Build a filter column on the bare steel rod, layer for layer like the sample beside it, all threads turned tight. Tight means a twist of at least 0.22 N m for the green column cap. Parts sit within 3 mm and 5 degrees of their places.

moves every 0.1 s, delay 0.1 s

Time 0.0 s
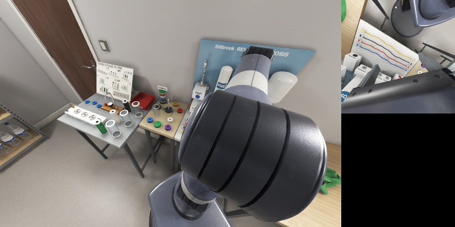C546 R563595335500600499410500457110e517530264 E475546

hold
B500501497
B501505487
B503510475
B505515462
B507518452
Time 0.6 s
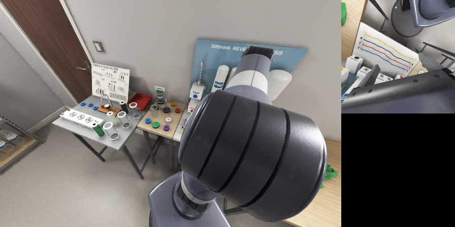C546 R563595335500600499410499457110e518530264 E475546

B508522441
B508524434
B509527428
B510528426
B511528424
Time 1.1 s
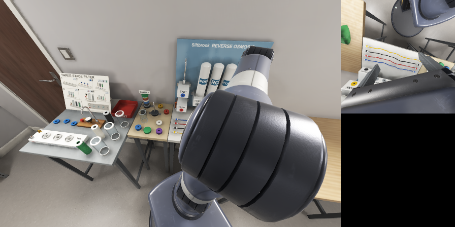C546 R563595335500600499410499457110e519530264 E475546

B511528423
B509527428
B508525433
B508522440
B507519448
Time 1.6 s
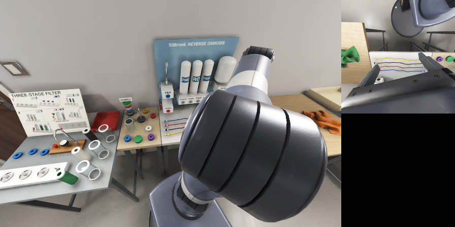C546 R563595335500600499410500457110e518530264 E475546

B505515460
B503511471
B502506484
hold
hold
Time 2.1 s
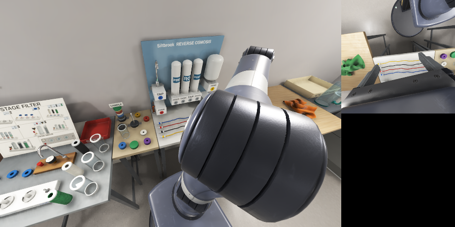C546 R563595335500600499410500457110e518530264 E475546

hold
hold
E501500
E516501
E544504
E573506
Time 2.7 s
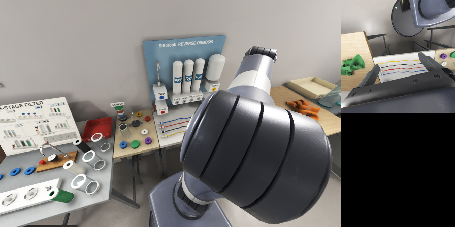C547 R566595333500600499408500460110e518530263 E476546

E588507
E580507
E553505
hold
hold
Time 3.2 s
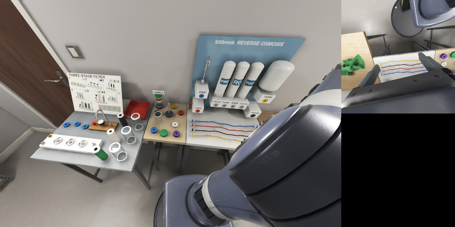C548 R600594302500600499400500497110e530529255 E498548

hold
hold
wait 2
R495501504499498500500
R489504509499496499496
R480507516498493499500
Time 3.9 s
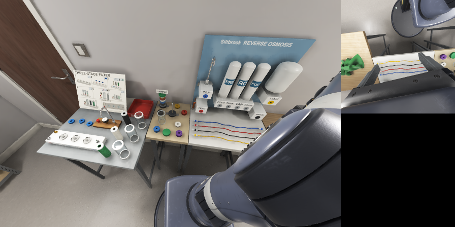C549 R600595301500600498400500497110e531529254 E499548

R472509522497490500493
R466510527496488500500
R462512530496486500497
R460513532496485499500
R460513532497486499496
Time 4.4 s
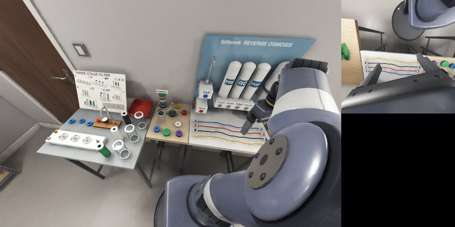C549 R583600314502600492403500476100e532530251 E499548

R461512531497486500500
R461512531496486500497
R462512532496486499500
R461513533497486498496
R461513533497486498500
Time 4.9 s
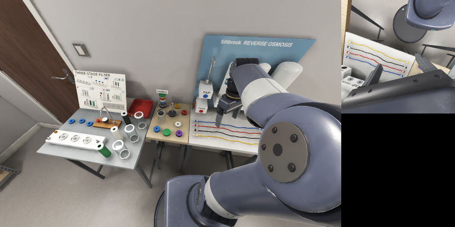C549 R562607331508599486413500451089e538529257 E499548

R461512532497486499497
R462512532497486499500
R462512531497486498496
R462512532497485498500
R463512532497486498497
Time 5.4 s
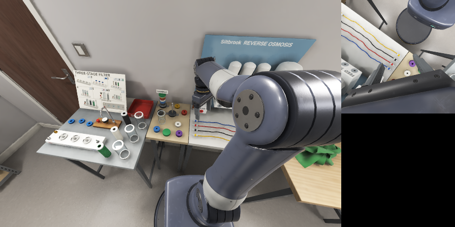C549 R541614348517597483429500430082e538530275 E499548

R462512532498486497500
R461513533498486497496
R462512532498486497500
R462512532498486497497
R463512532499485497500
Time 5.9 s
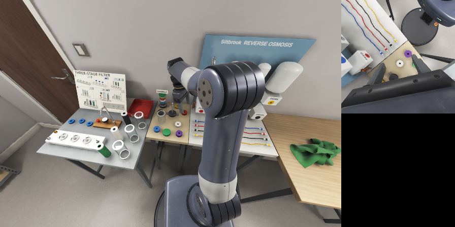C549 R520620365528595484450500414072e529537295 E499548

R463512532499485497496
R462511533499486496500
R463511532499486496497
R463512533499486496500
R463512532500486496496
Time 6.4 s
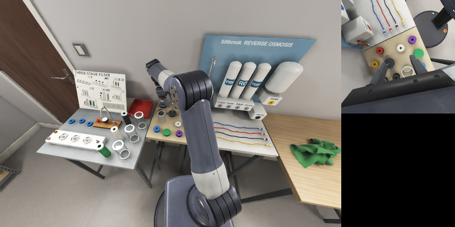C549 R499627383538592490475500403065e514551313 E499548

R463512532500486496500
R465514531500486496500
R469523528500488497500
R473532523500490498500
R484540515501493498500
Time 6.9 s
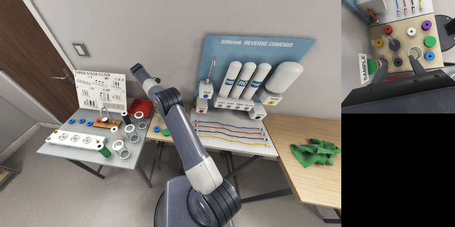C549 R480637399546589499499499400061e499575327 E499548

R493546507501496499497
R498547502
R500542500
R501528499
R501518499
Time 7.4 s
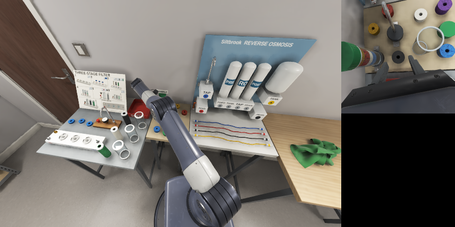C549 R477661402548588501504499400058e493589332 E499548

R501507500
R501503500
R501500499
hold
hold
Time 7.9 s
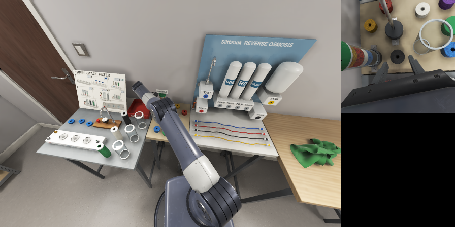C549 R477664403547588502504500400058e493591332 E499548

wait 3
R502498499
hold
R502498499
hold
hold
R506500499
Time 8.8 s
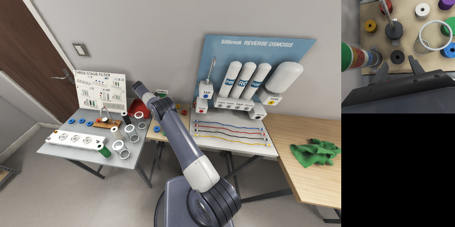C549 R477664403547588502504500400058e493591332 E499548

R510502499
R512509500
R511516501
R507516500
R503512499500501501482
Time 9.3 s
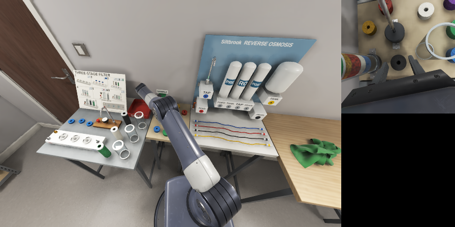C549 R482669403547588501504500400058e495590333 E499548

R500507499
R501502499501500500500
hold
R501500499
hold
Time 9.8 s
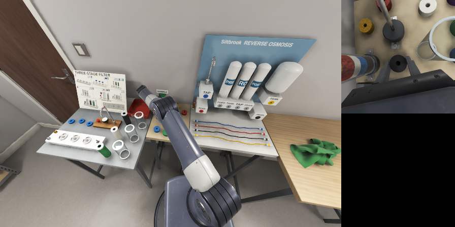C549 R482672403547588502503500400045e495590333 E499548

hold
R501494499
R501487499
R501474499
R503465499500498500500
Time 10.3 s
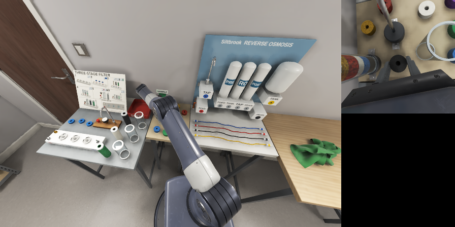C549 R482669403547588502503500400045e496589333 E499548

R509459499500492500500
R517457498500486500500
R523457497500481500500
R526459496500478500500
R525463497500477500500
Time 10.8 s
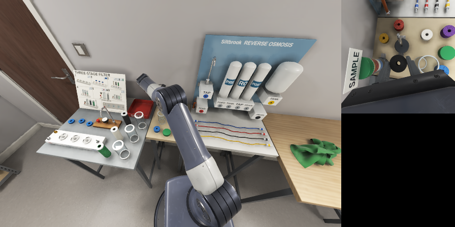C549 R489647402545588513526500404045e501571326 E499548

R522468497500480499500
R516478498500486499500
R509487498500492500500
R505493499500496500500
R503496499
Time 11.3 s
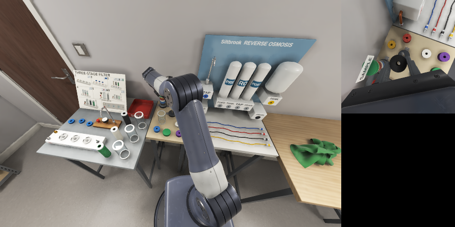C549 R497634402540588524552500414045e510555316 E499548

R502498499500499500500
R502498499
hold
hold
hold
R507500499
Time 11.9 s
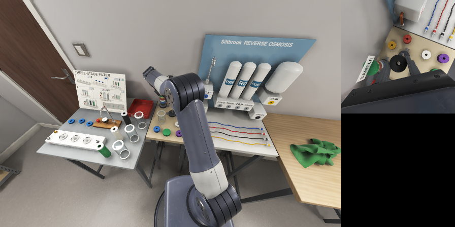C549 R498634402540588525553500415045e511554315 E499548

R514502499
R519506499501500501500
R518510498
R513512498
R506512499
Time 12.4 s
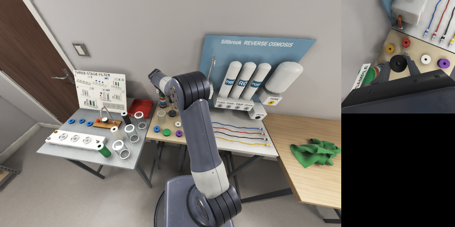C549 R505637402539588525553501415045e514553315 E499548

R501513500
R500514500
R501518499
R501524499
R501531499
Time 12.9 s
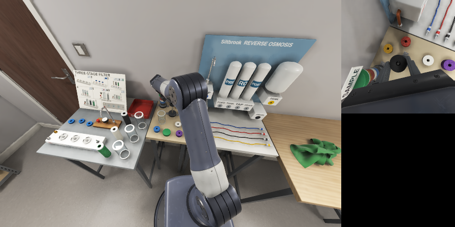C549 R505646402539588525553501415045e513555317 E499548

R501535499
R501534499
R501531499
R501523499500500500500
R501514499500500500513
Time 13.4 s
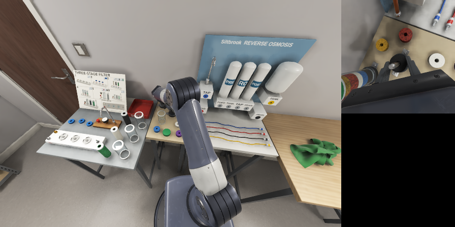C549 R505664402539588525553500415045e511562323 E499548

R501506499
hold
hold
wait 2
R501492499
R500483499
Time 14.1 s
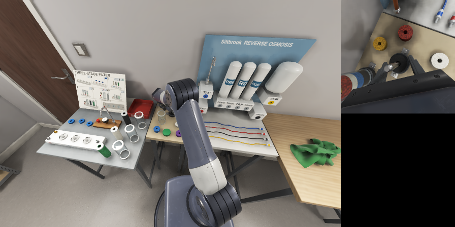C549 R505667402540588525553500415058e510564325 E499548

R498470496500498500500
R494460490500496501500
R486460479499491502500
R478468468498486502500
R472481461498482502500
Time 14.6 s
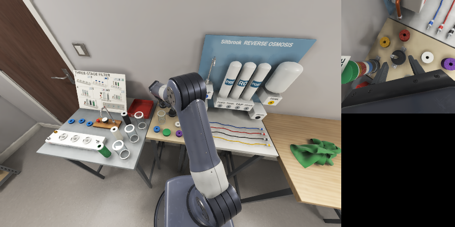C549 R501650396535589528561501421058e512554316 E499548

R469492457497480502500
R467498455497479503500
R468504456497479503500
R471516460497481502500
R475528466497484502500
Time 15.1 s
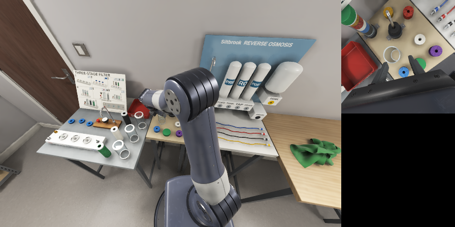C549 R483648373519592534586500450058e512543299 E499548

R483537476497489501500
R491541486498494501500
R497533495
R500519499
R501509499
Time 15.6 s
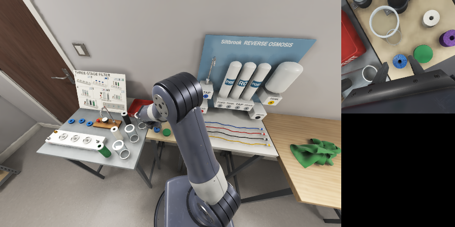C549 R476666364513593533593500462058e505546301 E499548

R501503499500500500500
hold
R501500500
hold
hold
R502504499
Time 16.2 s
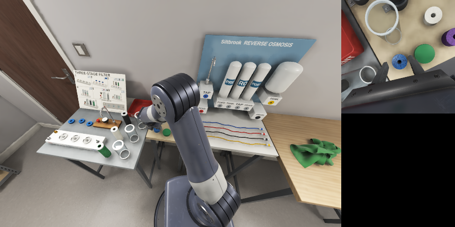C549 R476668364513593533593500462058e504548302 E499548

R502510499
R502513499
R502512499500500500482
R501508499
R501503500
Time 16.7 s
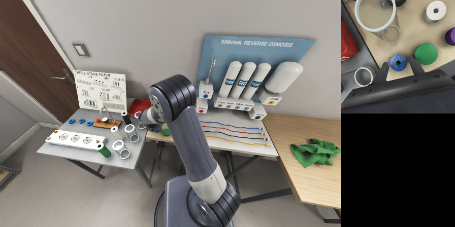C549 R477673364513593533593500462053e502550304 E499548

hold
hold
R501494499
R501486499
R501474499
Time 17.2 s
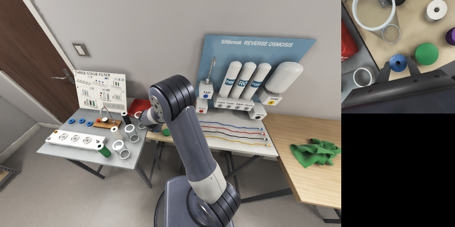C549 R477672363514593533593500462045e502550304 E499548

R501464500
R502455501
R504452503
R510455511
R517461520
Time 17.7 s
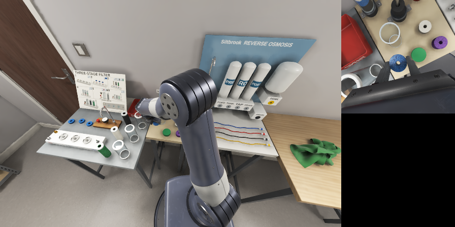C549 R478651365513593533593500463045e510542296 E499548

R524472529
R529481535
R530487538
R531488538
R529490535
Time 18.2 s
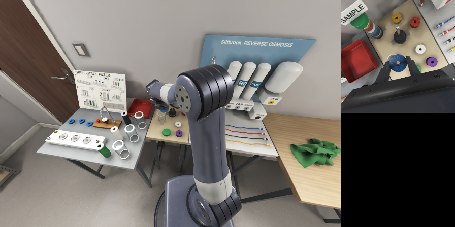C549 R489639380513594533593500462045e518540298 E499548

R524491530
R517494520
R510496511
R505497506
R503499503
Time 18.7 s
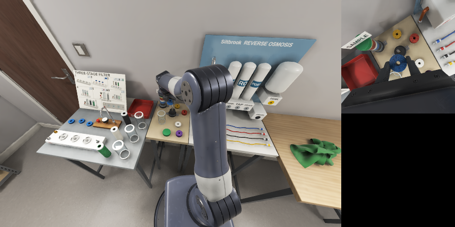C549 R501636395513593533593500462045e521543304 E499548

hold
R501499499501500500500
hold
hold
hold
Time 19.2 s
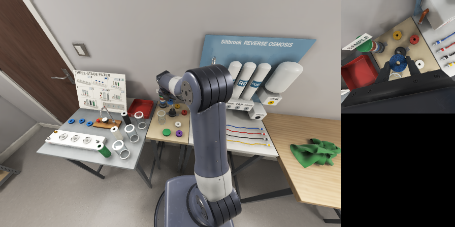C549 R501636395513593534593500462045e521543304 E499548

hold
R504501505
R507503511
R509508515
R509511514
R506513509
R503513502
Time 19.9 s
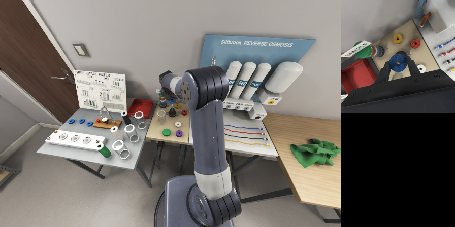C549 R504639401513593533593500462045e521546309 E499548

R501513499
R501514499
R500520499
R500526499
R500530500
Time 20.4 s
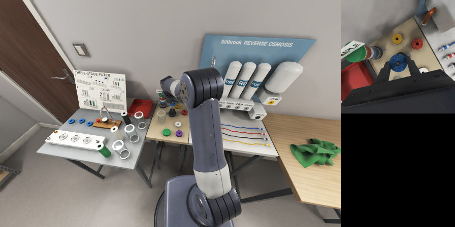C549 R504646402513593534593500462045e521549313 E499548

R501531499
R501525499
R501515499500500500513
R501507499
hold
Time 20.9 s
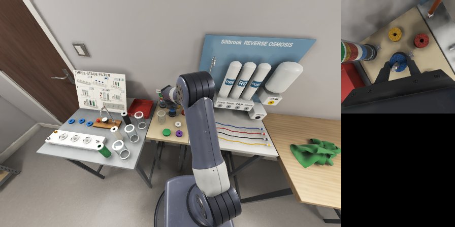C549 R504662402514593533593500462050e519554319 E499548

hold
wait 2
R501493499
R500487497
R500480490498503501500
R499480481494506503500
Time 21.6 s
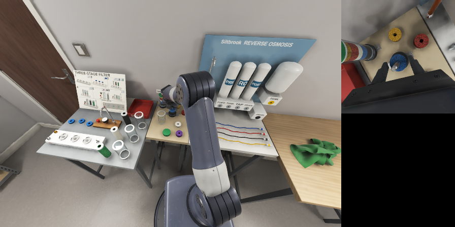C549 R504660401514593533593500463058e519553318 E499548

R500492468490511505500
R504509457487516507500
R513517454486519509500
R522518460487519510500
R524519469489516509500
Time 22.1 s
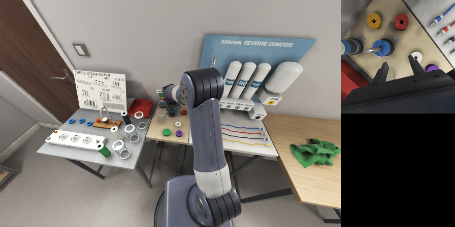C549 R506659384509599513581500442058e522548313 E499548

R522520478492512507500
R513517489496506504500
R505512496
R501507499
hold
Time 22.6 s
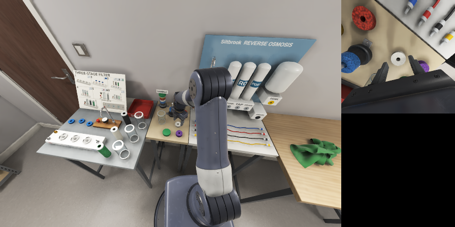C549 R515668374499600500569500428058e527549315 E499548

hold
R501500499
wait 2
R500499500
hold
R500502499
R500508498
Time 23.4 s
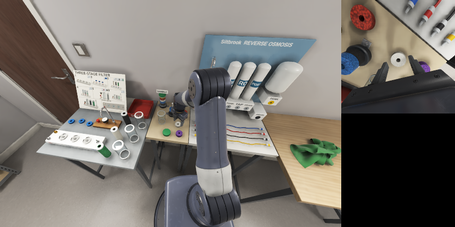C549 R515669374500600500570500428058e527550316 E499548

R500512498
R500513498
R500510499500500500482
R500505499
hold
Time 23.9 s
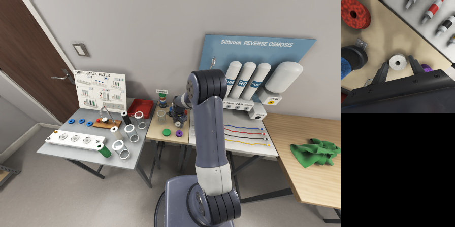C549 R514675374500600500570500428056e526552319 E499548

R501500499
hold
hold
R501500499500500500495
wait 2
R500493499
R500485500
R500472501
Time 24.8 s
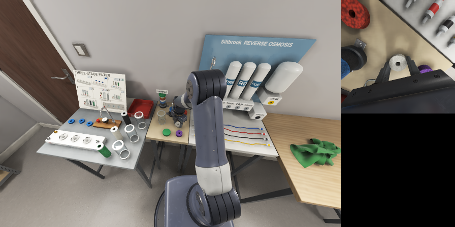C549 R514675374500600500570500428045e526552318 E499548

R499462503
R496454509
R492454515
R489455523
R486461528
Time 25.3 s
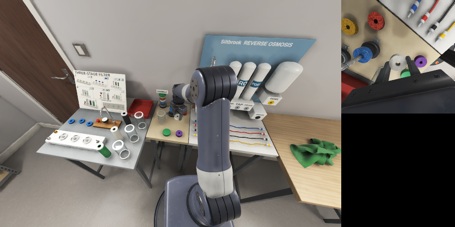C549 R512655378500600500570500428045e528546311 E499548

R485468531
R485475529
R490484521
R494491513
R497495506
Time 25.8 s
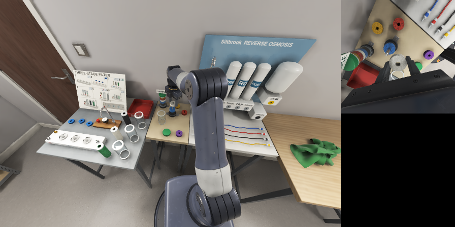C549 R505640392500600500570500428045e525550316 E499548

R499497502
hold
R501499500
hold
hold
hold
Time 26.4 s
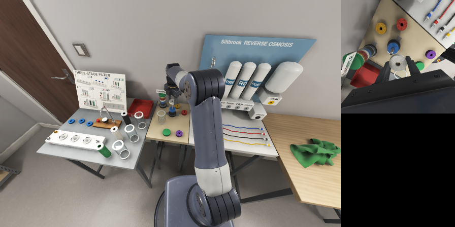C549 R504638395500600500569500428045e524551317 E499548

R501501504
R501503510
R501507514
R501510513
R501512508
R501511502
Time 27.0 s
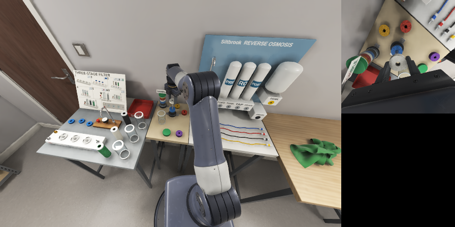C549 R504641400500600500569500428045e524556322 E499548

R501510499
R501512499
R501515499
R501518499
R500522499
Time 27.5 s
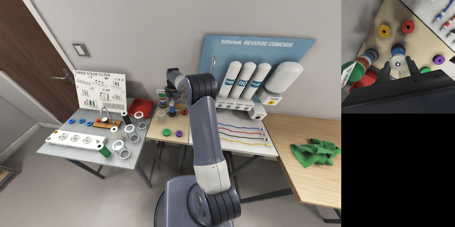C549 R504648401500600500569500428045e523558324 E499548

R500524499
R501519499
R501512499500500500513
R501505499
hold
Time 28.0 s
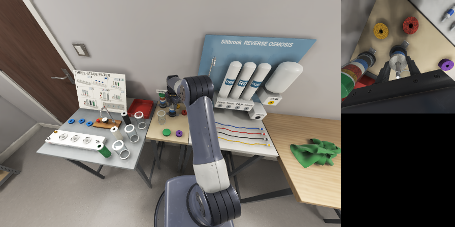C549 R504659401500600500569500428049e522562327 E499548

hold
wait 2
R500493499
R502485499
R508478502
R518476505
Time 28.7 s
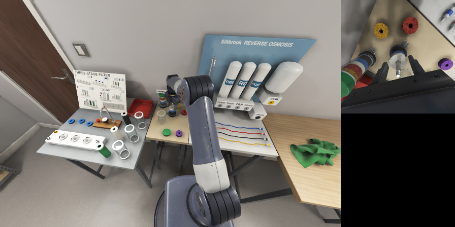C549 R504657401500600500569500428058e523561326 E499548

R531488509
R544501509
R547514503
R543520496
R527528494
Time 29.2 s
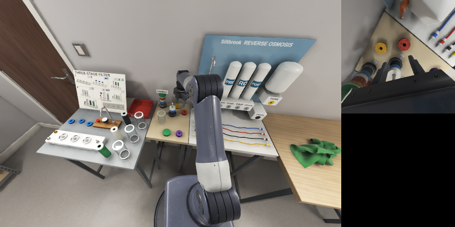C549 R521654405500600499569500428058e531561327 E499548

R511533497
R504530498
R502518499
R501509498
hold
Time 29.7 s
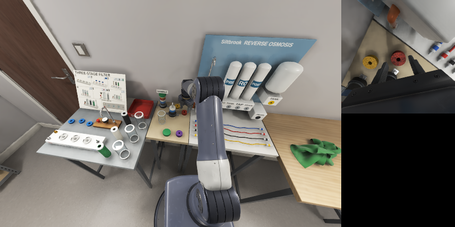C549 R529668404502600500570498428058e534565331 E499548

R501500499
hold
hold
hold
hold
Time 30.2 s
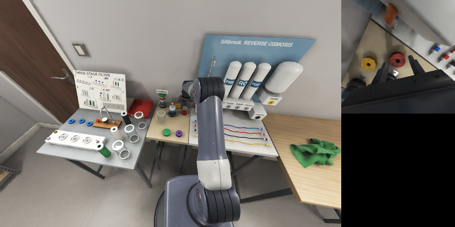C549 R529669403500600500570500428058e534565331 E499548

R500499500
R499499499
R499499499
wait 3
R500505499
R500511498
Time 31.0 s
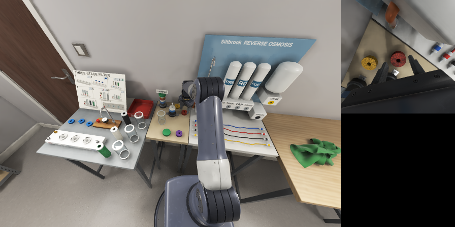C549 R528669403500600500570500428058e534565331 E499548

R499513498
R499512498501500500482
R500508499
R501503499500500500500
hold
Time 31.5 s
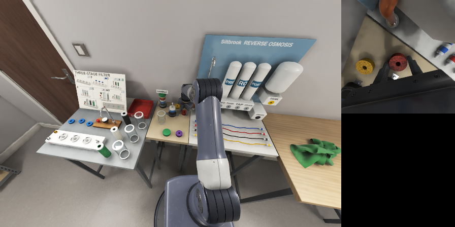C549 R528675403500600500570500428047e534567333 E499548

hold
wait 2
R500493499
R499484499
R496470499500501500500
R493459499500503500500
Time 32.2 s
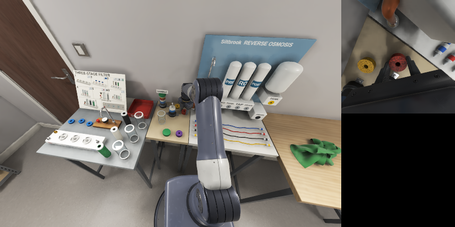C549 R528673403500600500569500428045e533566332 E499548

R490451499500504500500
R488447500500505500500
R488450500500505500500
R489455499500504500500
R492469499
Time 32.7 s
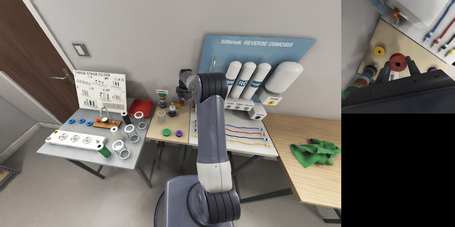C549 R522647404500600500564500423045e531557325 E499548

R496480499500501501500
R498490499
R500495499500501500500
R500498499
hold
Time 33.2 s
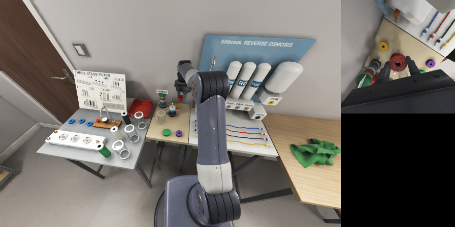C549 R520637404500600500562500421045e531555322 E499548

hold
hold
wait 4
R494500497
R486501496
R477501495
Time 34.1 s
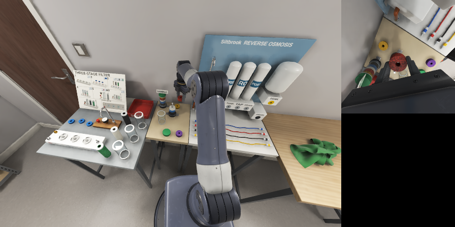C549 R518638403500600500562500421045e530555322 E499548

R471502494
R471505493
R478508494
R488511497500500501500
R496512498
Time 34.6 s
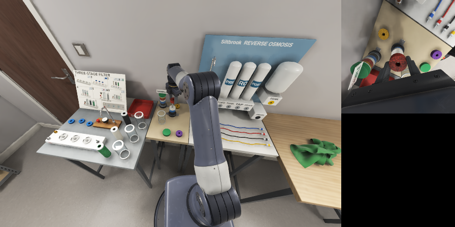C549 R505641401500600500562500421045e524556322 E499548

R501512499
R501513499
R501518499
R501523499
R501521499
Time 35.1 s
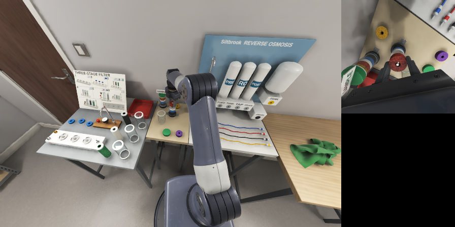C549 R504650401500600500562501421045e523558324 E499548

R501514499500500500513
R501506499500500500500
hold
hold
R501499499
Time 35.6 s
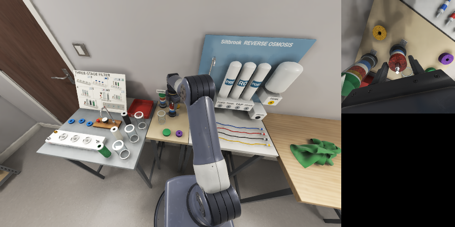C549 R504655401500600500562500421058e523560326 E499548

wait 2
R501493499
R501485500
R504475505500501500500
R509472512500502500500
R516488525500504500500
R521510534500505500500
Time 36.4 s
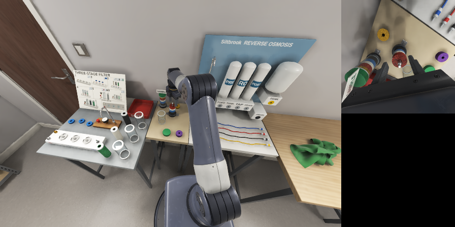C549 R506646404500600500561500420058e524559325 E499548

R522528535500505500500
R519536530500505500500
R513539520
R507538511501502500500
R503529505
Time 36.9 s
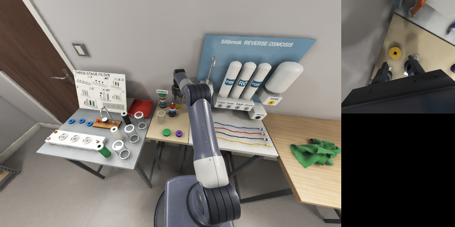C549 R515660419500600499554499416058e527578339 E499548

R501517501
R501507499
R501503499
hold
hold
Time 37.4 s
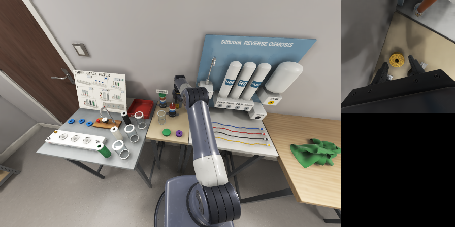C549 R516670421500600500553500415058e527583341 E499548

hold
R499505499
R499510498
R499513498
R499511499500500500482
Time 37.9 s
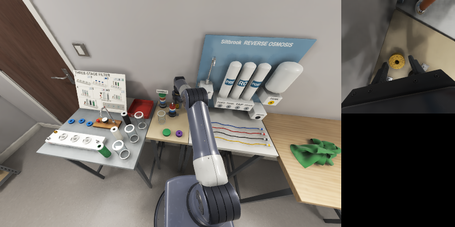C549 R515673421500600500553500415058e527584342 E499548

R499507499
R500503499
hold
hold
R501494499
R501485499
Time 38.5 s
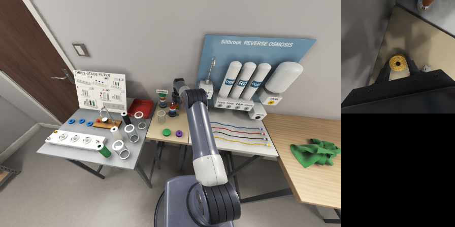C549 R515675421500600500553500415045e527586342 E499548

R501469499
R501457498
R499451496
R495448493
R487451485
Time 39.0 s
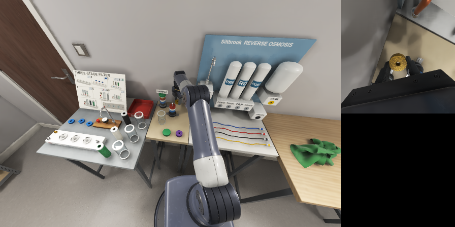C549 R515659420500600500553500415045e527578339 E499548

R480457477
R475469471
R475479471
R481486477
R489492486
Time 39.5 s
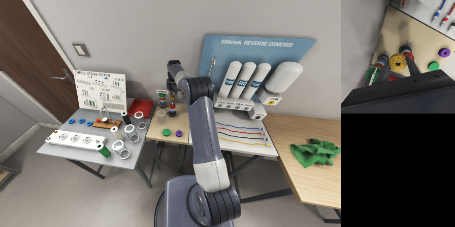C549 R504639409500600500553500415045e523562328 E499548

R495496493
R498498496
hold
R500498498
hold
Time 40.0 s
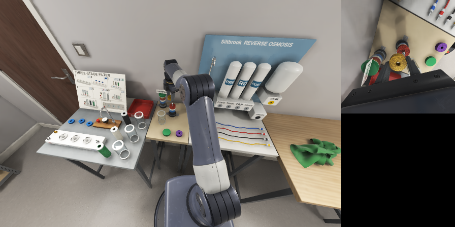C549 R501637405500600500553500415045e522559325 E499548

hold
hold
R505502494
R509505490
R509509489
R507513491
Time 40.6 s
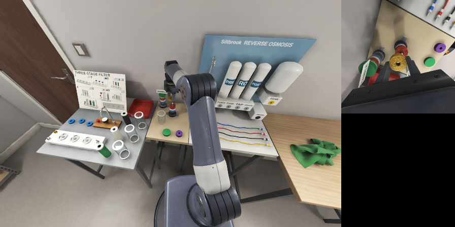C549 R502638403500600500553500415045e523557323 E499548

R505514495
R503512498
R501513499
R500514499
R500513499
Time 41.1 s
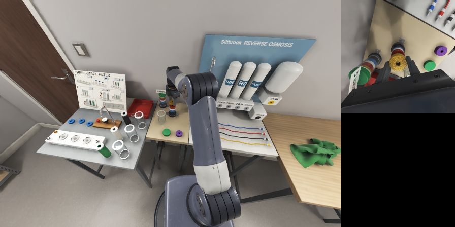C549 R504646401500600500553500415045e523557323 E499548

R501510499500500500513
R501506498
hold
hold
hold
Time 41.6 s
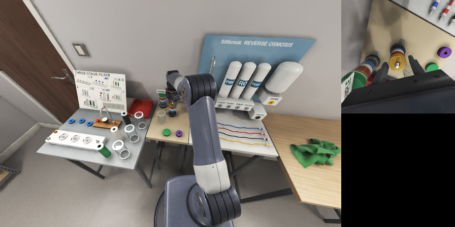C549 R504651401500600500553500415058e523559325 E499548

hold
R501492499
R499484498501499500503
R492478490503494496500
R483477481506489492506
R473486473510483488500
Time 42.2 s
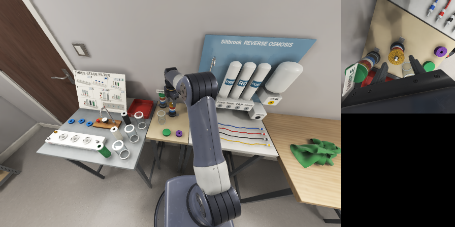C549 R501644398504600503558500419064e522556321 E499548

R468498469512479486503
R467506469513479487500
R472510473512482490500
R485512485507490494500
R495513494503496498500
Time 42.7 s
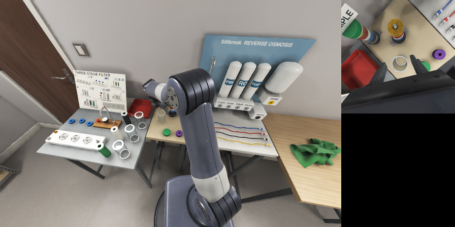C549 R487644385519594527581500441067e513546305 E499548

R501509499
R501504499
hold
hold
hold
hold
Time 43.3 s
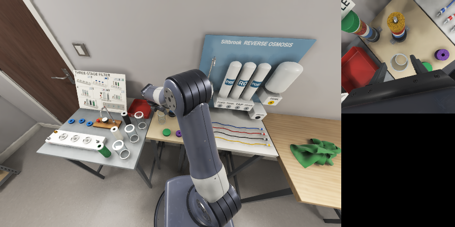C549 R485649383520593530583500444067e511547305 E499548

hold
R502499500
hold
R501499500
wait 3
R501503499
R501509499
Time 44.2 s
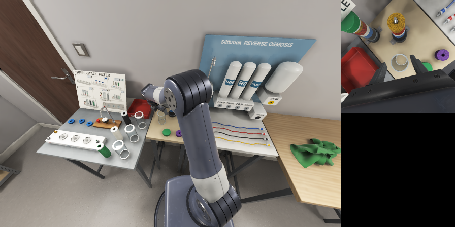C549 R485648384520593530583500444067e511547305 E499548

R501516499
R501519498
R501517498
R501511499500500500481
R501506499
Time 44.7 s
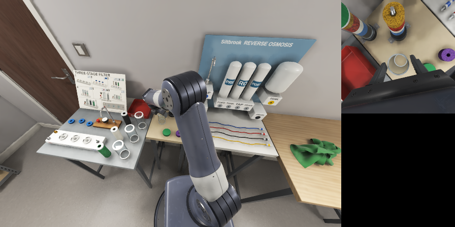C549 R485656383520593530583500444067e509549308 E499548

R501503499
hold
hold
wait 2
R501494499
R501486499
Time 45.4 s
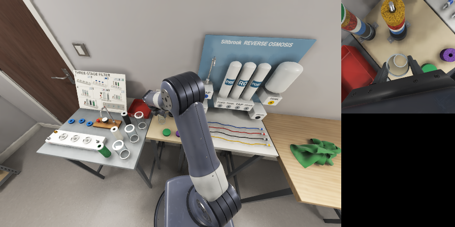C549 R485658383520593530583500444054e509550309 E499548

R501473499
R501462499
R501453499
R502450500
R508452505
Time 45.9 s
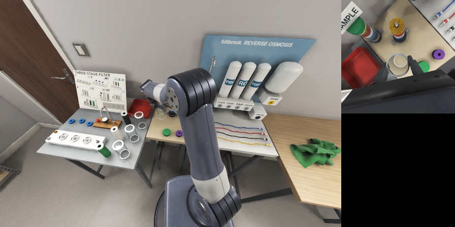C549 R485640383520593530583500444054e512545303 E499548

R516455513
R525470522
R532483530
R534493531
R531497528
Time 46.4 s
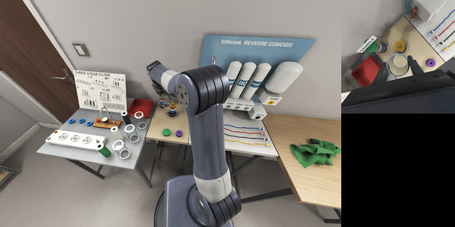C549 R497623394520594529583500444054e518542302 E499548

R521501518
R512501510
R506501504
R503500501
hold
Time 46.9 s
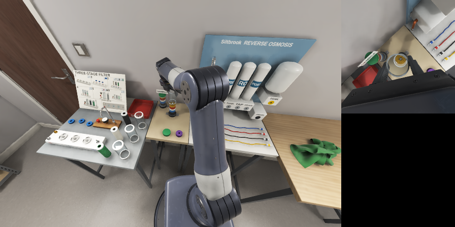C549 R504624402520593529583500444054e521545308 E499548

hold
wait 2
R501504500
R501509501
R501512500
R501513499
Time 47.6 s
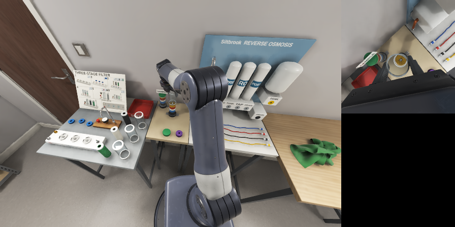C549 R505627402520593529583500444054e521546309 E499548

R501515499
R501518499
R501521499
R501523499
R501526499
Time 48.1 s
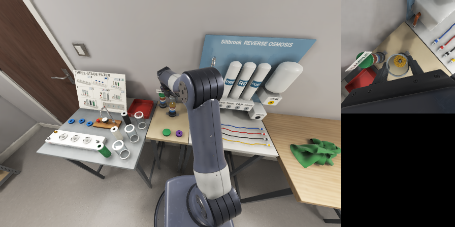C549 R505637402520593529583500444054e520548311 E499548

R501526500
R500524500
R501524499
R501518499
R501513499501500500513
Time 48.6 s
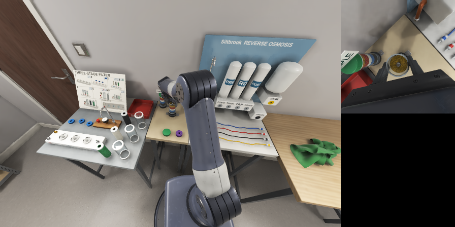C549 R505651402520593529583500444054e518552316 E499548

R501506499
hold
hold
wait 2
R500493499
R500486498
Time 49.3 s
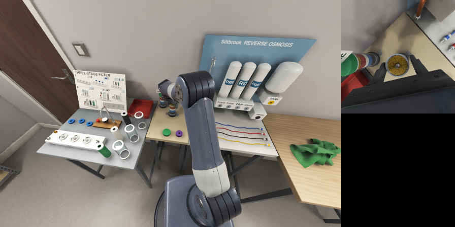C549 R505653402520593530583500444067e518553317 E499548

R500476494499499501500
R498472488498497502500
R495483474495493503500
R491500460492489504500
R489513455491488505500
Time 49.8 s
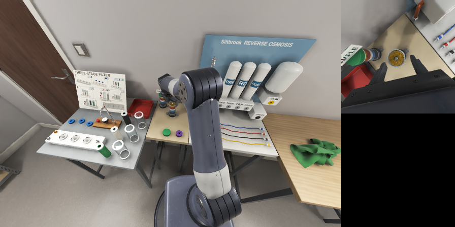C549 R504644399517594529585501447067e520547310 E499548

R489520454490488505500
R490522455490488504500
R490523454490488504500
R491522455490489503500
R491523457490489503500
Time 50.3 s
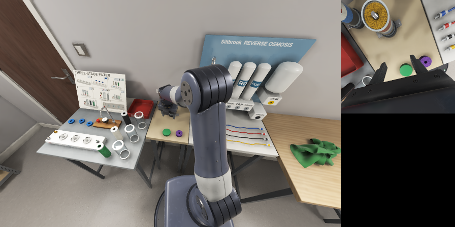C549 R498653375505599514594500467067e521543304 E499548

R493525466492491502500
R496527478495494501500
R498523488
R500514496
R501507499
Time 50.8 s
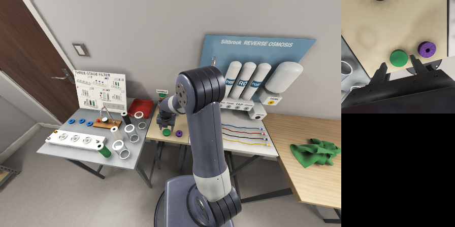C549 R494667357500600501598500483067e518545306 E499548

hold
R501500500
hold
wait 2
R501505499
R501510498499499500500
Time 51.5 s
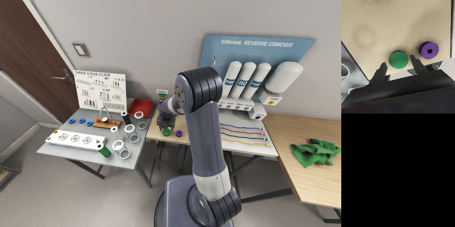C549 R494669357500600501598500482067e517546307 E499548

R501513498
R501512498500500500481
R501508498
R500503499
hold
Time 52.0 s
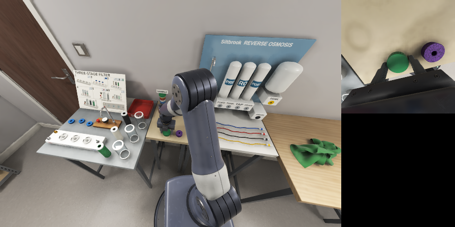C549 R494675356500600500599500483056e516548310 E499548

R501500500
hold
R501500500500500501492
hold
hold
R501494499
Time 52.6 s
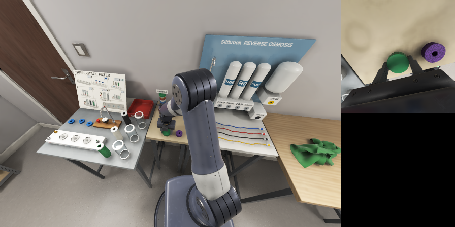C549 R494675356500600500599500483055e516548310 E499548

R501486500
R502474503
R503464508
R505460518
R507461527
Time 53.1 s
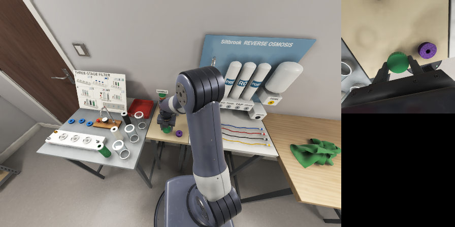C549 R495665358499600500599501483055e519544305 E499548

R510466536
R511471540
R511474542
R511474542
R510477538
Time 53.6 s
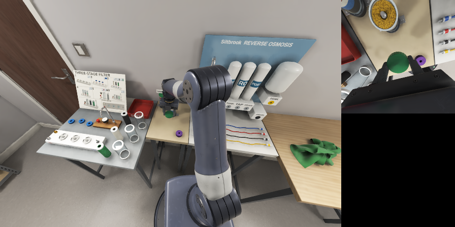C549 R499648378499600499599500483055e523545309 E499548

R509479533
R506485523
R504491513
R502495506
R501497503
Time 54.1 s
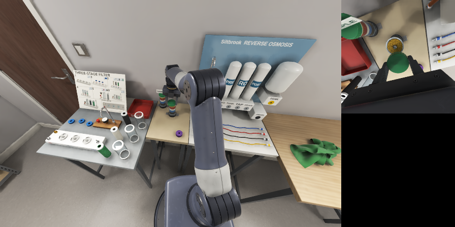C549 R503639393499600499599500483055e524551316 E499548

R501498501
hold
hold
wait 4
R500500498
hold
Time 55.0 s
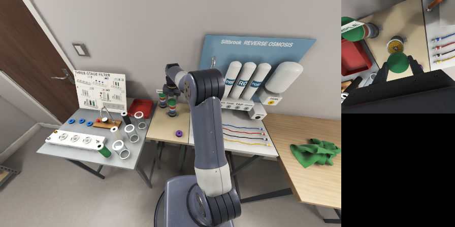C549 R503638394500600500598500483055e524551317 E499548

hold
hold
R502499504
R503501509501500499500
R504505514
R504507515
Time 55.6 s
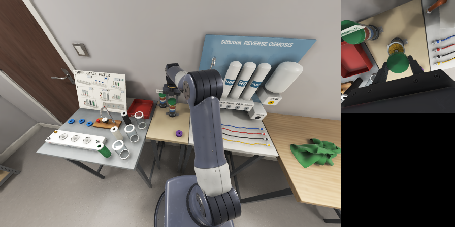C549 R503639397500600500599500483055e524552318 E499548

R503508510
R502509504
R501508500
R501506499
R501505499
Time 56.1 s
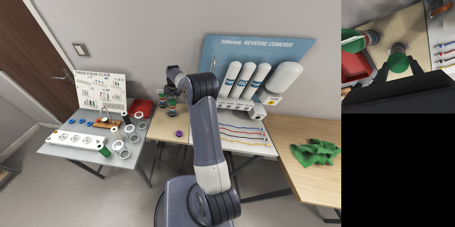C549 R504644401500600500598500483055e523557323 E499548

R501504499
R500502499
R500500498
hold
hold
R500500498500522501500
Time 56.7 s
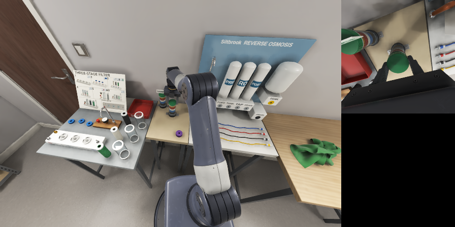C549 R504645401500600500598500483055e523557323 E499548

R500500499500544501500
R500500499500553501500
R500500499500555501500
R500500499500554502500
R500500499500554502500
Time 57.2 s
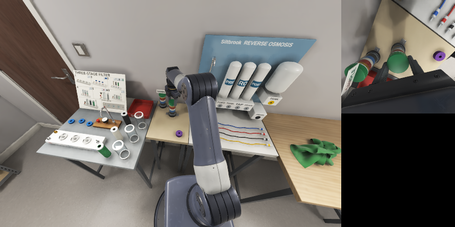C549 R504645401501600500555500417055e523557323 E499548

R500500499500555501500
R500500499500554501500
R500500499500553501500
R500500499500553501500
R500500499500554501500
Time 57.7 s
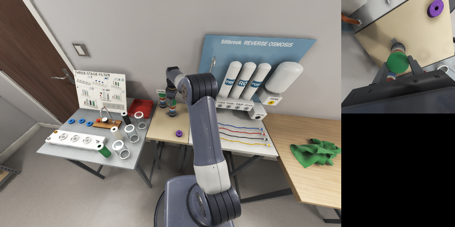C549 R504645401501600500459500409055e523558324 E499548

R501500499500554501500
R501500499500553501500
R501500499500554501500
R501500498500553502500
R501500498500555502500
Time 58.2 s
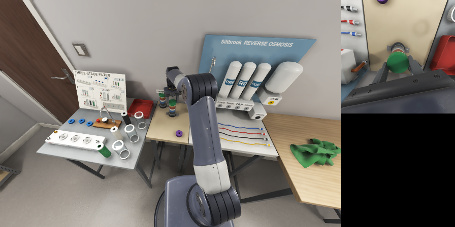C549 R504646401501600500401501485055e523558324 E499548

R501500498500555502500
R501500498500554502500
R500500498500554502500
R500500498501553502500
R500500498501554502500
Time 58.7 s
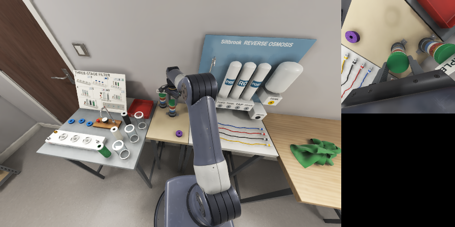C549 R504646401501600500435501576055e523558324 E499548

R500499498501554502500
R500499498501555501500
R500499498501555501500
R500499498501553501500
R500499498500555501500
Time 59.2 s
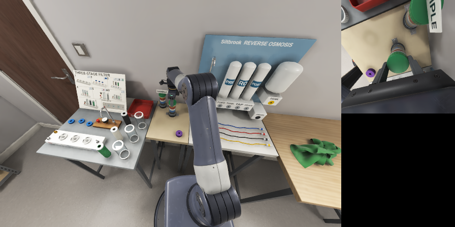C549 R504646401501600500519500598055e523558323 E499548

R500499498500555501500
R500499498500550501500
R500499498500533501500
R500499498500514501510
hold
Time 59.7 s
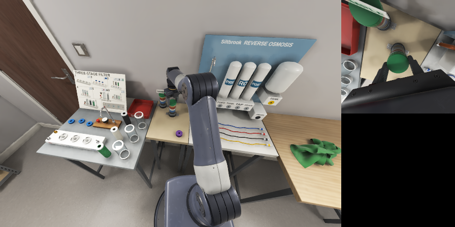C549 R504646401501600500589499546056e523557323 E499548

hold
hold
R501499500500500500500
hold
hold
hold
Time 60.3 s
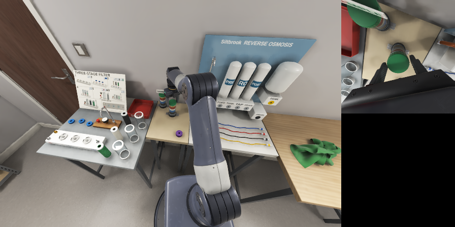C549 R504646401500600500590500544065e523557323 E499548

R501499499501477500500
R501499499501454500500
R501499499500446499500
R501499499500444499500
R501499499500444500500
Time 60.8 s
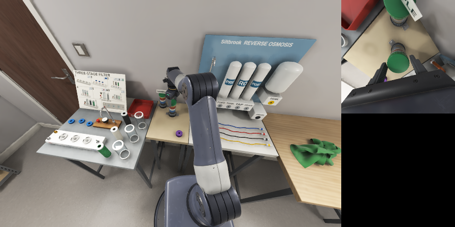C549 R504646401500600500545500589065e523557323 E499548

R501499499501445500500
R501499500501443500500
R500499500500444499500
R500499500500445499500
R500499499500445500500
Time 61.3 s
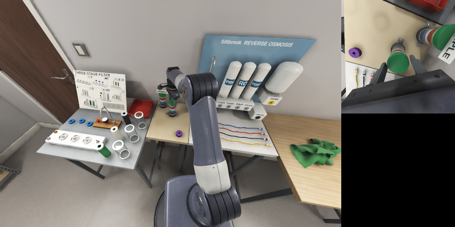C549 R504646401500600500446500584065e523558323 E499548

R501499498500445500500
R501499499501445500500
R500499499501444499500
R500499499501444499500
R500499499500445499500
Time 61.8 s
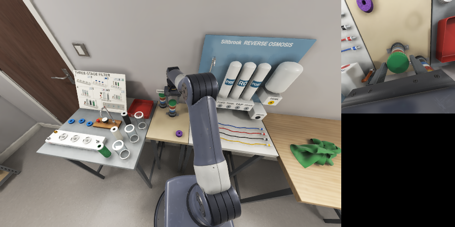C549 R504646401500600500400500496065e523557323 E499548

R501499499500445500500
R501499498500444500500
R501499498500445499500
R501499499501445499500
R501500499501445500500
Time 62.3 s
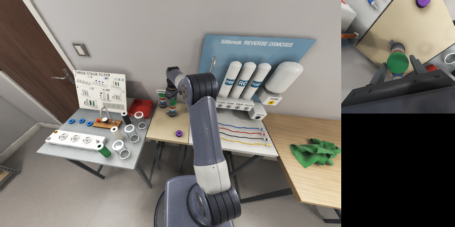C549 R504646401500600500452500412065e523558323 E499548

R501499499500444500500
R501499499500444499500
R501499499501445499500
R500499498501443500500
R500499499500445500500
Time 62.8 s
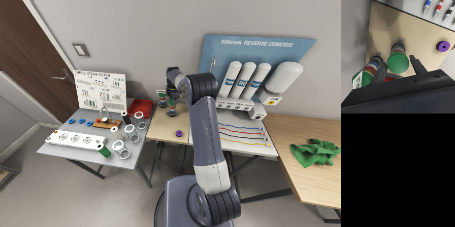C549 R504646401500600500552500414065e523557323 E499548

R501499499500444499500
R501499499501444499500
R501499499501447500483
R501499499500465500500
R501499499500484500500
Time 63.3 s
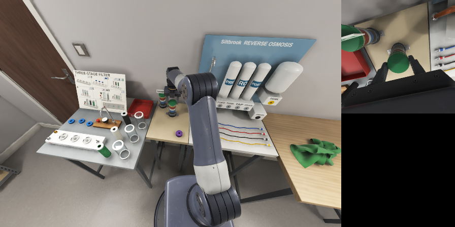C549 R504646401500600500600500496056e523557323 E499548

hold
hold
R500499499500523500500
R500499499500546501500
R500499499500555501500
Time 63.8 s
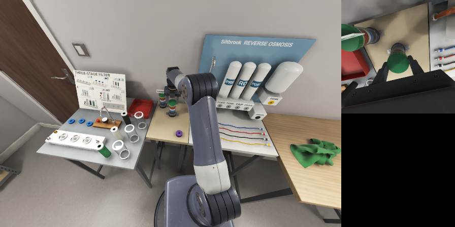C549 R504646401500600500598500481055e523557323 E499548

R501499499500557501500
R501499499500556501500
R501499499500556501500
R501499499500555501500
R501499499500556501500
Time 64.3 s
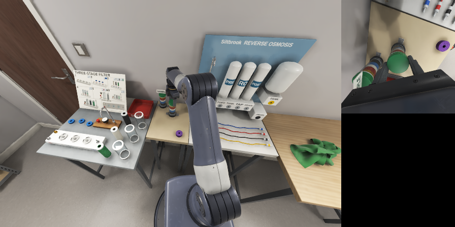C549 R504646401501600500533500405055e523558323 E499548

R501499499500556501500
R501499498500555501500
R501499498500556501500
R501499498500556501500
R501499498500556501500
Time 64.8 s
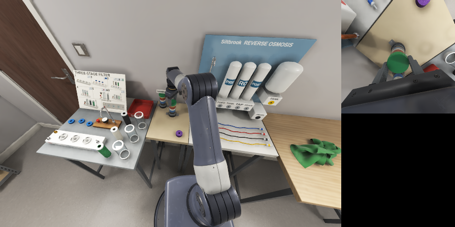C549 R504646401501600500434500424055e523558323 E499548

R501499498500555501500
R501499498500556501500
R500499498500556502500
R500499498500555502500
R500499498500556502500
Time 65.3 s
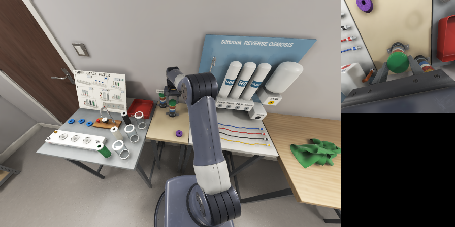C549 R504646401501600501402501518055e523557323 E499548

R500499498500556502500
R500499498500555502500
R500499498500555502500
R500500498501556502500
R500500498501556502500
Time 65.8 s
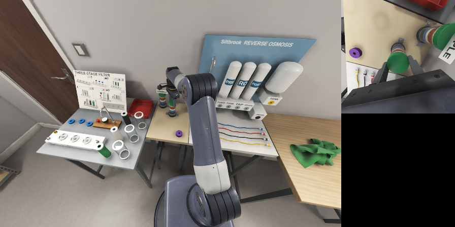C549 R504646401501600499465501594055e523558323 E499548

R500499498501556502500
R500499498501555501500
R500499499500556501500
R500499499500556501500
R500499499500553501500
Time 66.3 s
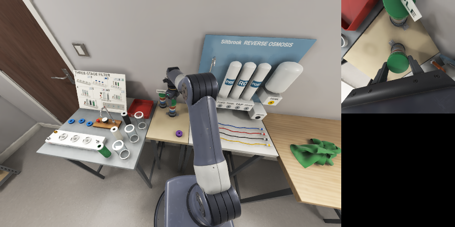C549 R504646401500600500555500583055e523558323 E499548

R500499499500535501500
R500499499500515501510
R500499499500504501500
hold
hold
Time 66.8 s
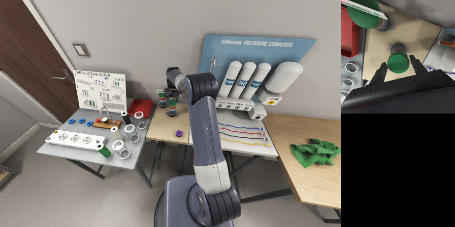C549 R504646401500600500590500543065e523557323 E499548

R501499499500500500500
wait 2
R500500499500477500500
R500500499500454500500
R501499499501444500500
R501498499501444500500
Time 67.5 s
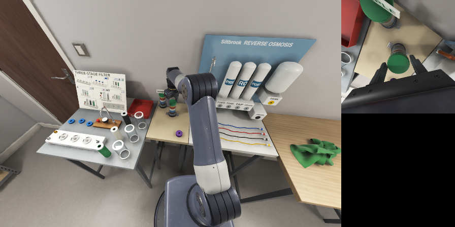C549 R504646401500600500571500570065e523558324 E499548

R501498498501444499500
R501499499500443499500
R501499499500443499500
R501500499500445500500
R500499499501444500500
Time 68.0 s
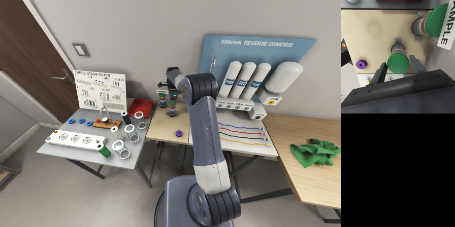C549 R504646401500600500475500597065e523558323 E499548

R501499499501443500500
R501499499500443499500
R501499499500444499500
R500499499500445500500
R501499499500445500500
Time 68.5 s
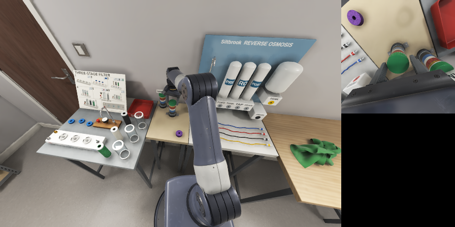C549 R504646401500600500404500527065e523558323 E499548

R501499499501444499500
R501499498501444499500
R500499498500444500500
R501499499500443500500
R501499500501444500500
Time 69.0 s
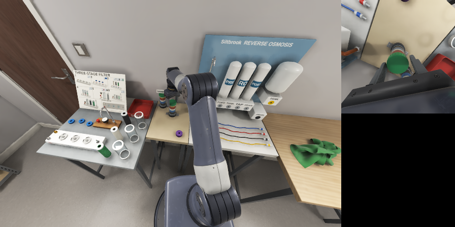C549 R504646401500600500427500431065e523557323 E499548

R501499499501444499500
R501499499501445499500
R500499499500443499500
R501499499500444499500
R501499499500444500500
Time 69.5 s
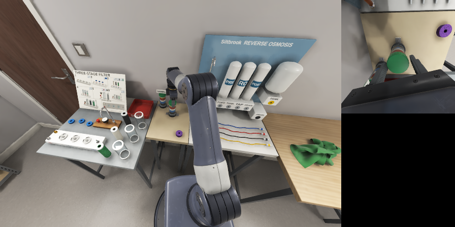C549 R504646401500600500523500403065e523558323 E499548

R501499499501444500500
R501499499501444500500
R500499498501443499500
R501499499500448499483
R501499499500465500500
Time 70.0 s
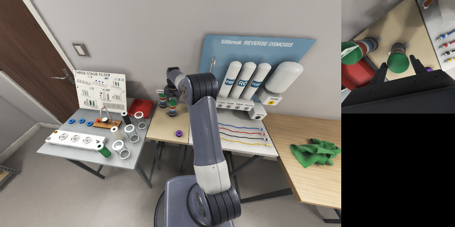C549 R504646401500600500596500471065e523557323 E499548

R501499499500484500500
hold
hold
R500499499500524500492
R500499499500547501500
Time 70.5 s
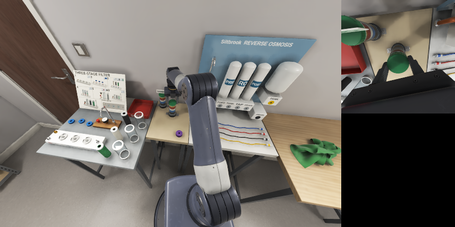C549 R504646401500600500600500503055e523558323 E499548

R500499499500555501500
R500499499500555501500
R500499499500556501500
R500499499500555501500
R501499499500555502500
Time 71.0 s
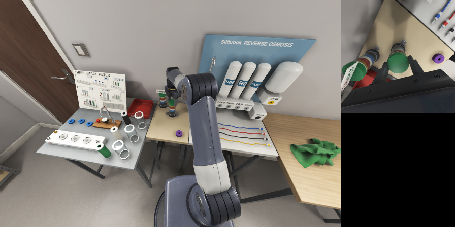C549 R504646401501600500560499420055e523558324 E499548

R501499499500556502500
R501499499500555501500
R501499498500555500500
R501499498500556500500
R501499498500557501500
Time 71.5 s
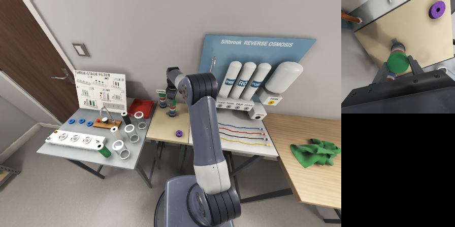C549 R504646401500600500462500407055e523558323 E499548

R501499498500556501500
R500499498499556501500
R500499498499556501500
R500499498499556501500
R500499498500555502500
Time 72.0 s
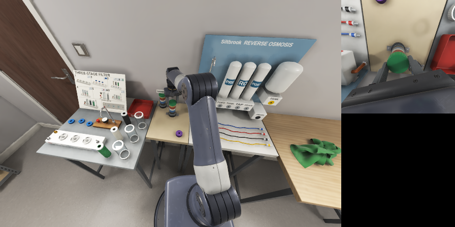C549 R504646401501600501401501488055e523558323 E499548

R500499498500556502500
R500499498500556502500
R500499498500556502500
R500499498500556502500
R500499498501556502500
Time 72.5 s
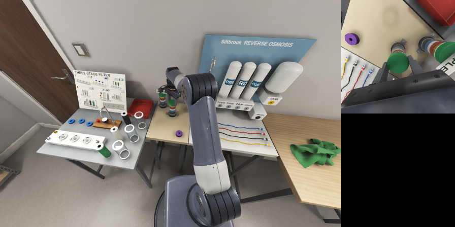C549 R504646401501600500438501579055e523558323 E499548

R500500498501557501500
R500499498501557501500
R500499499500556501500
R500499499500555501500
R500499499500555501500
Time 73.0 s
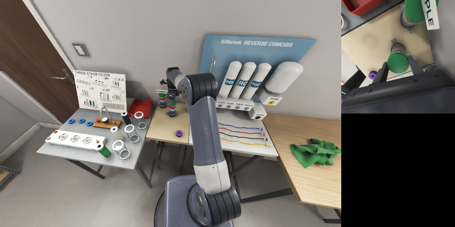C549 R504646401501600500537500593055e523558324 E499548

R500499499500552501500
R500499499500535501500
R500499499500516501510
hold
hold
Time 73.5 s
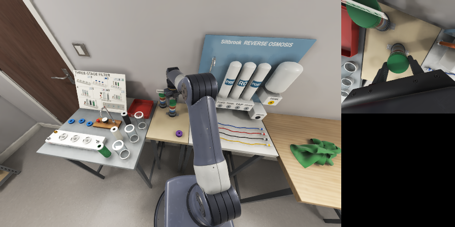C549 R504646401501600500590499544059e523558324 E499548

hold
hold
hold
R501499499500479500500
R501499499501457500500
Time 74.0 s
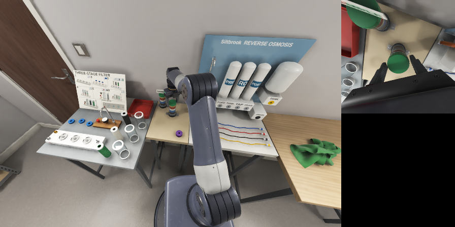C549 R504646401500600500589500546065e523558324 E499548

R501499498501447500500
R501499498501447499500
R500499499500448499500
R500499499500447499500
R501499499500448500500
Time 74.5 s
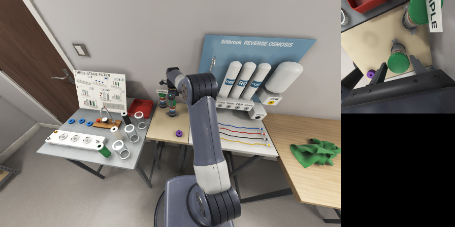C549 R504646401500600500521500598065e523558323 E499548

R501499499500447500500
R501499499501447500500
R501499499501448500500
R501499499500447499500
R501499499500447499500
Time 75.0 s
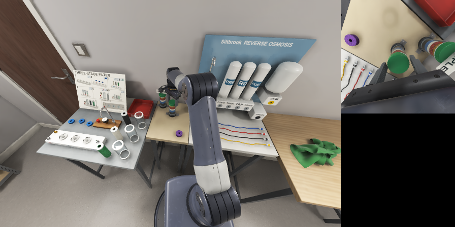C549 R504646401500600500424500565065e523557323 E499548

R500499499500448500500
R501499499501451500483
R501499499501466500500
R501499499500485500500
R500499499500496500500
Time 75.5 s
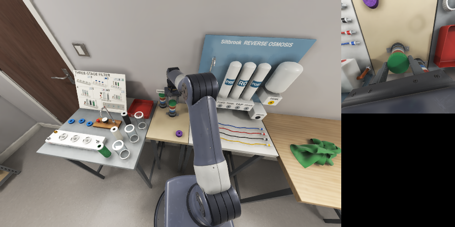C549 R504646401500600500400500492055e523557323 E499548

hold
hold
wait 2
R500499499500522500500
R500499499500545500500
R500499499500553500500
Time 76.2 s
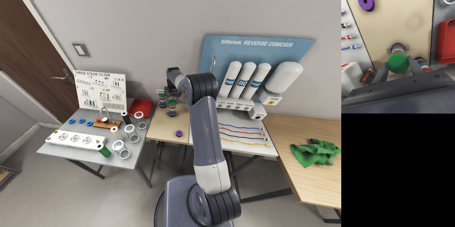C549 R504646401500600500400500503055e523557323 E499548

R501499499500553501500
R501499499500554501500
R501499499500555501500
R501499499500553501500
R501499499500552501500
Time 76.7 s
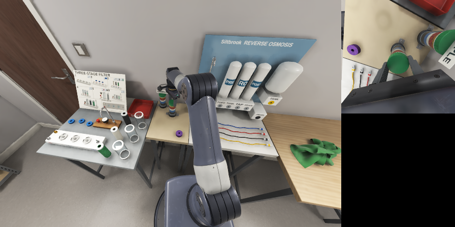C549 R504646401501600500457500590055e523558323 E499548

R501499499500541501500
R501499499500530501500
R501499498500522501500
R501499498500518500500
R501499498500516500500
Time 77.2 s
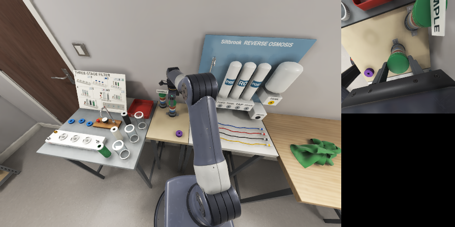C549 R504646401500600500517500599055e523558323 E499548

R501499498500514500500
R500499499500512500500
R501499498500510500500
R501499498500507500500
R501499498
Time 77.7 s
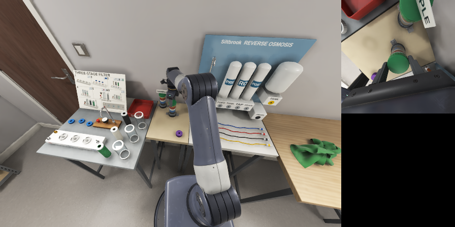C549 R504646401500600500536500593056e523558323 E499548

hold
hold
R501499498500501500515
R501498498500500500517
R501494498
R501489499500500501512
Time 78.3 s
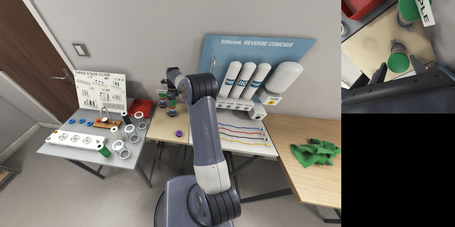C549 R504646401501600500537500593070e523558323 E499548

R501480498
R502472495
R504467484
R506468475
R507474471
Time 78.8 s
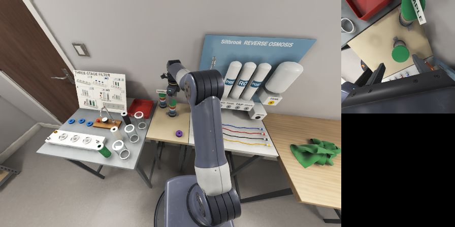C549 R505633397500600500537500593078e525553318 E499548

R506480473500500499503
R505487480
R503491487
R502496494
hold
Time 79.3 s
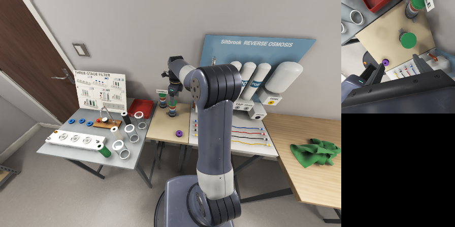C549 R507625387501600500537500593081e527544307 E499548

hold
hold
hold
hold
hold
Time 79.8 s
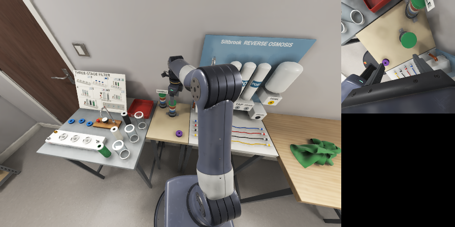C549 R507625386501600500537500593081e527543307 E499548

hold
hold
hold
hold
hold
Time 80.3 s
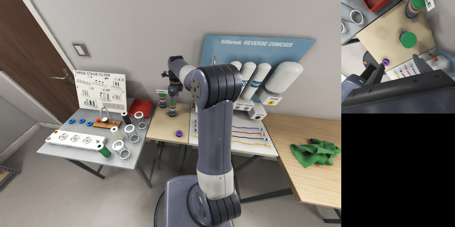C549 R507625386501600500537500593081e527543307 E499548

done
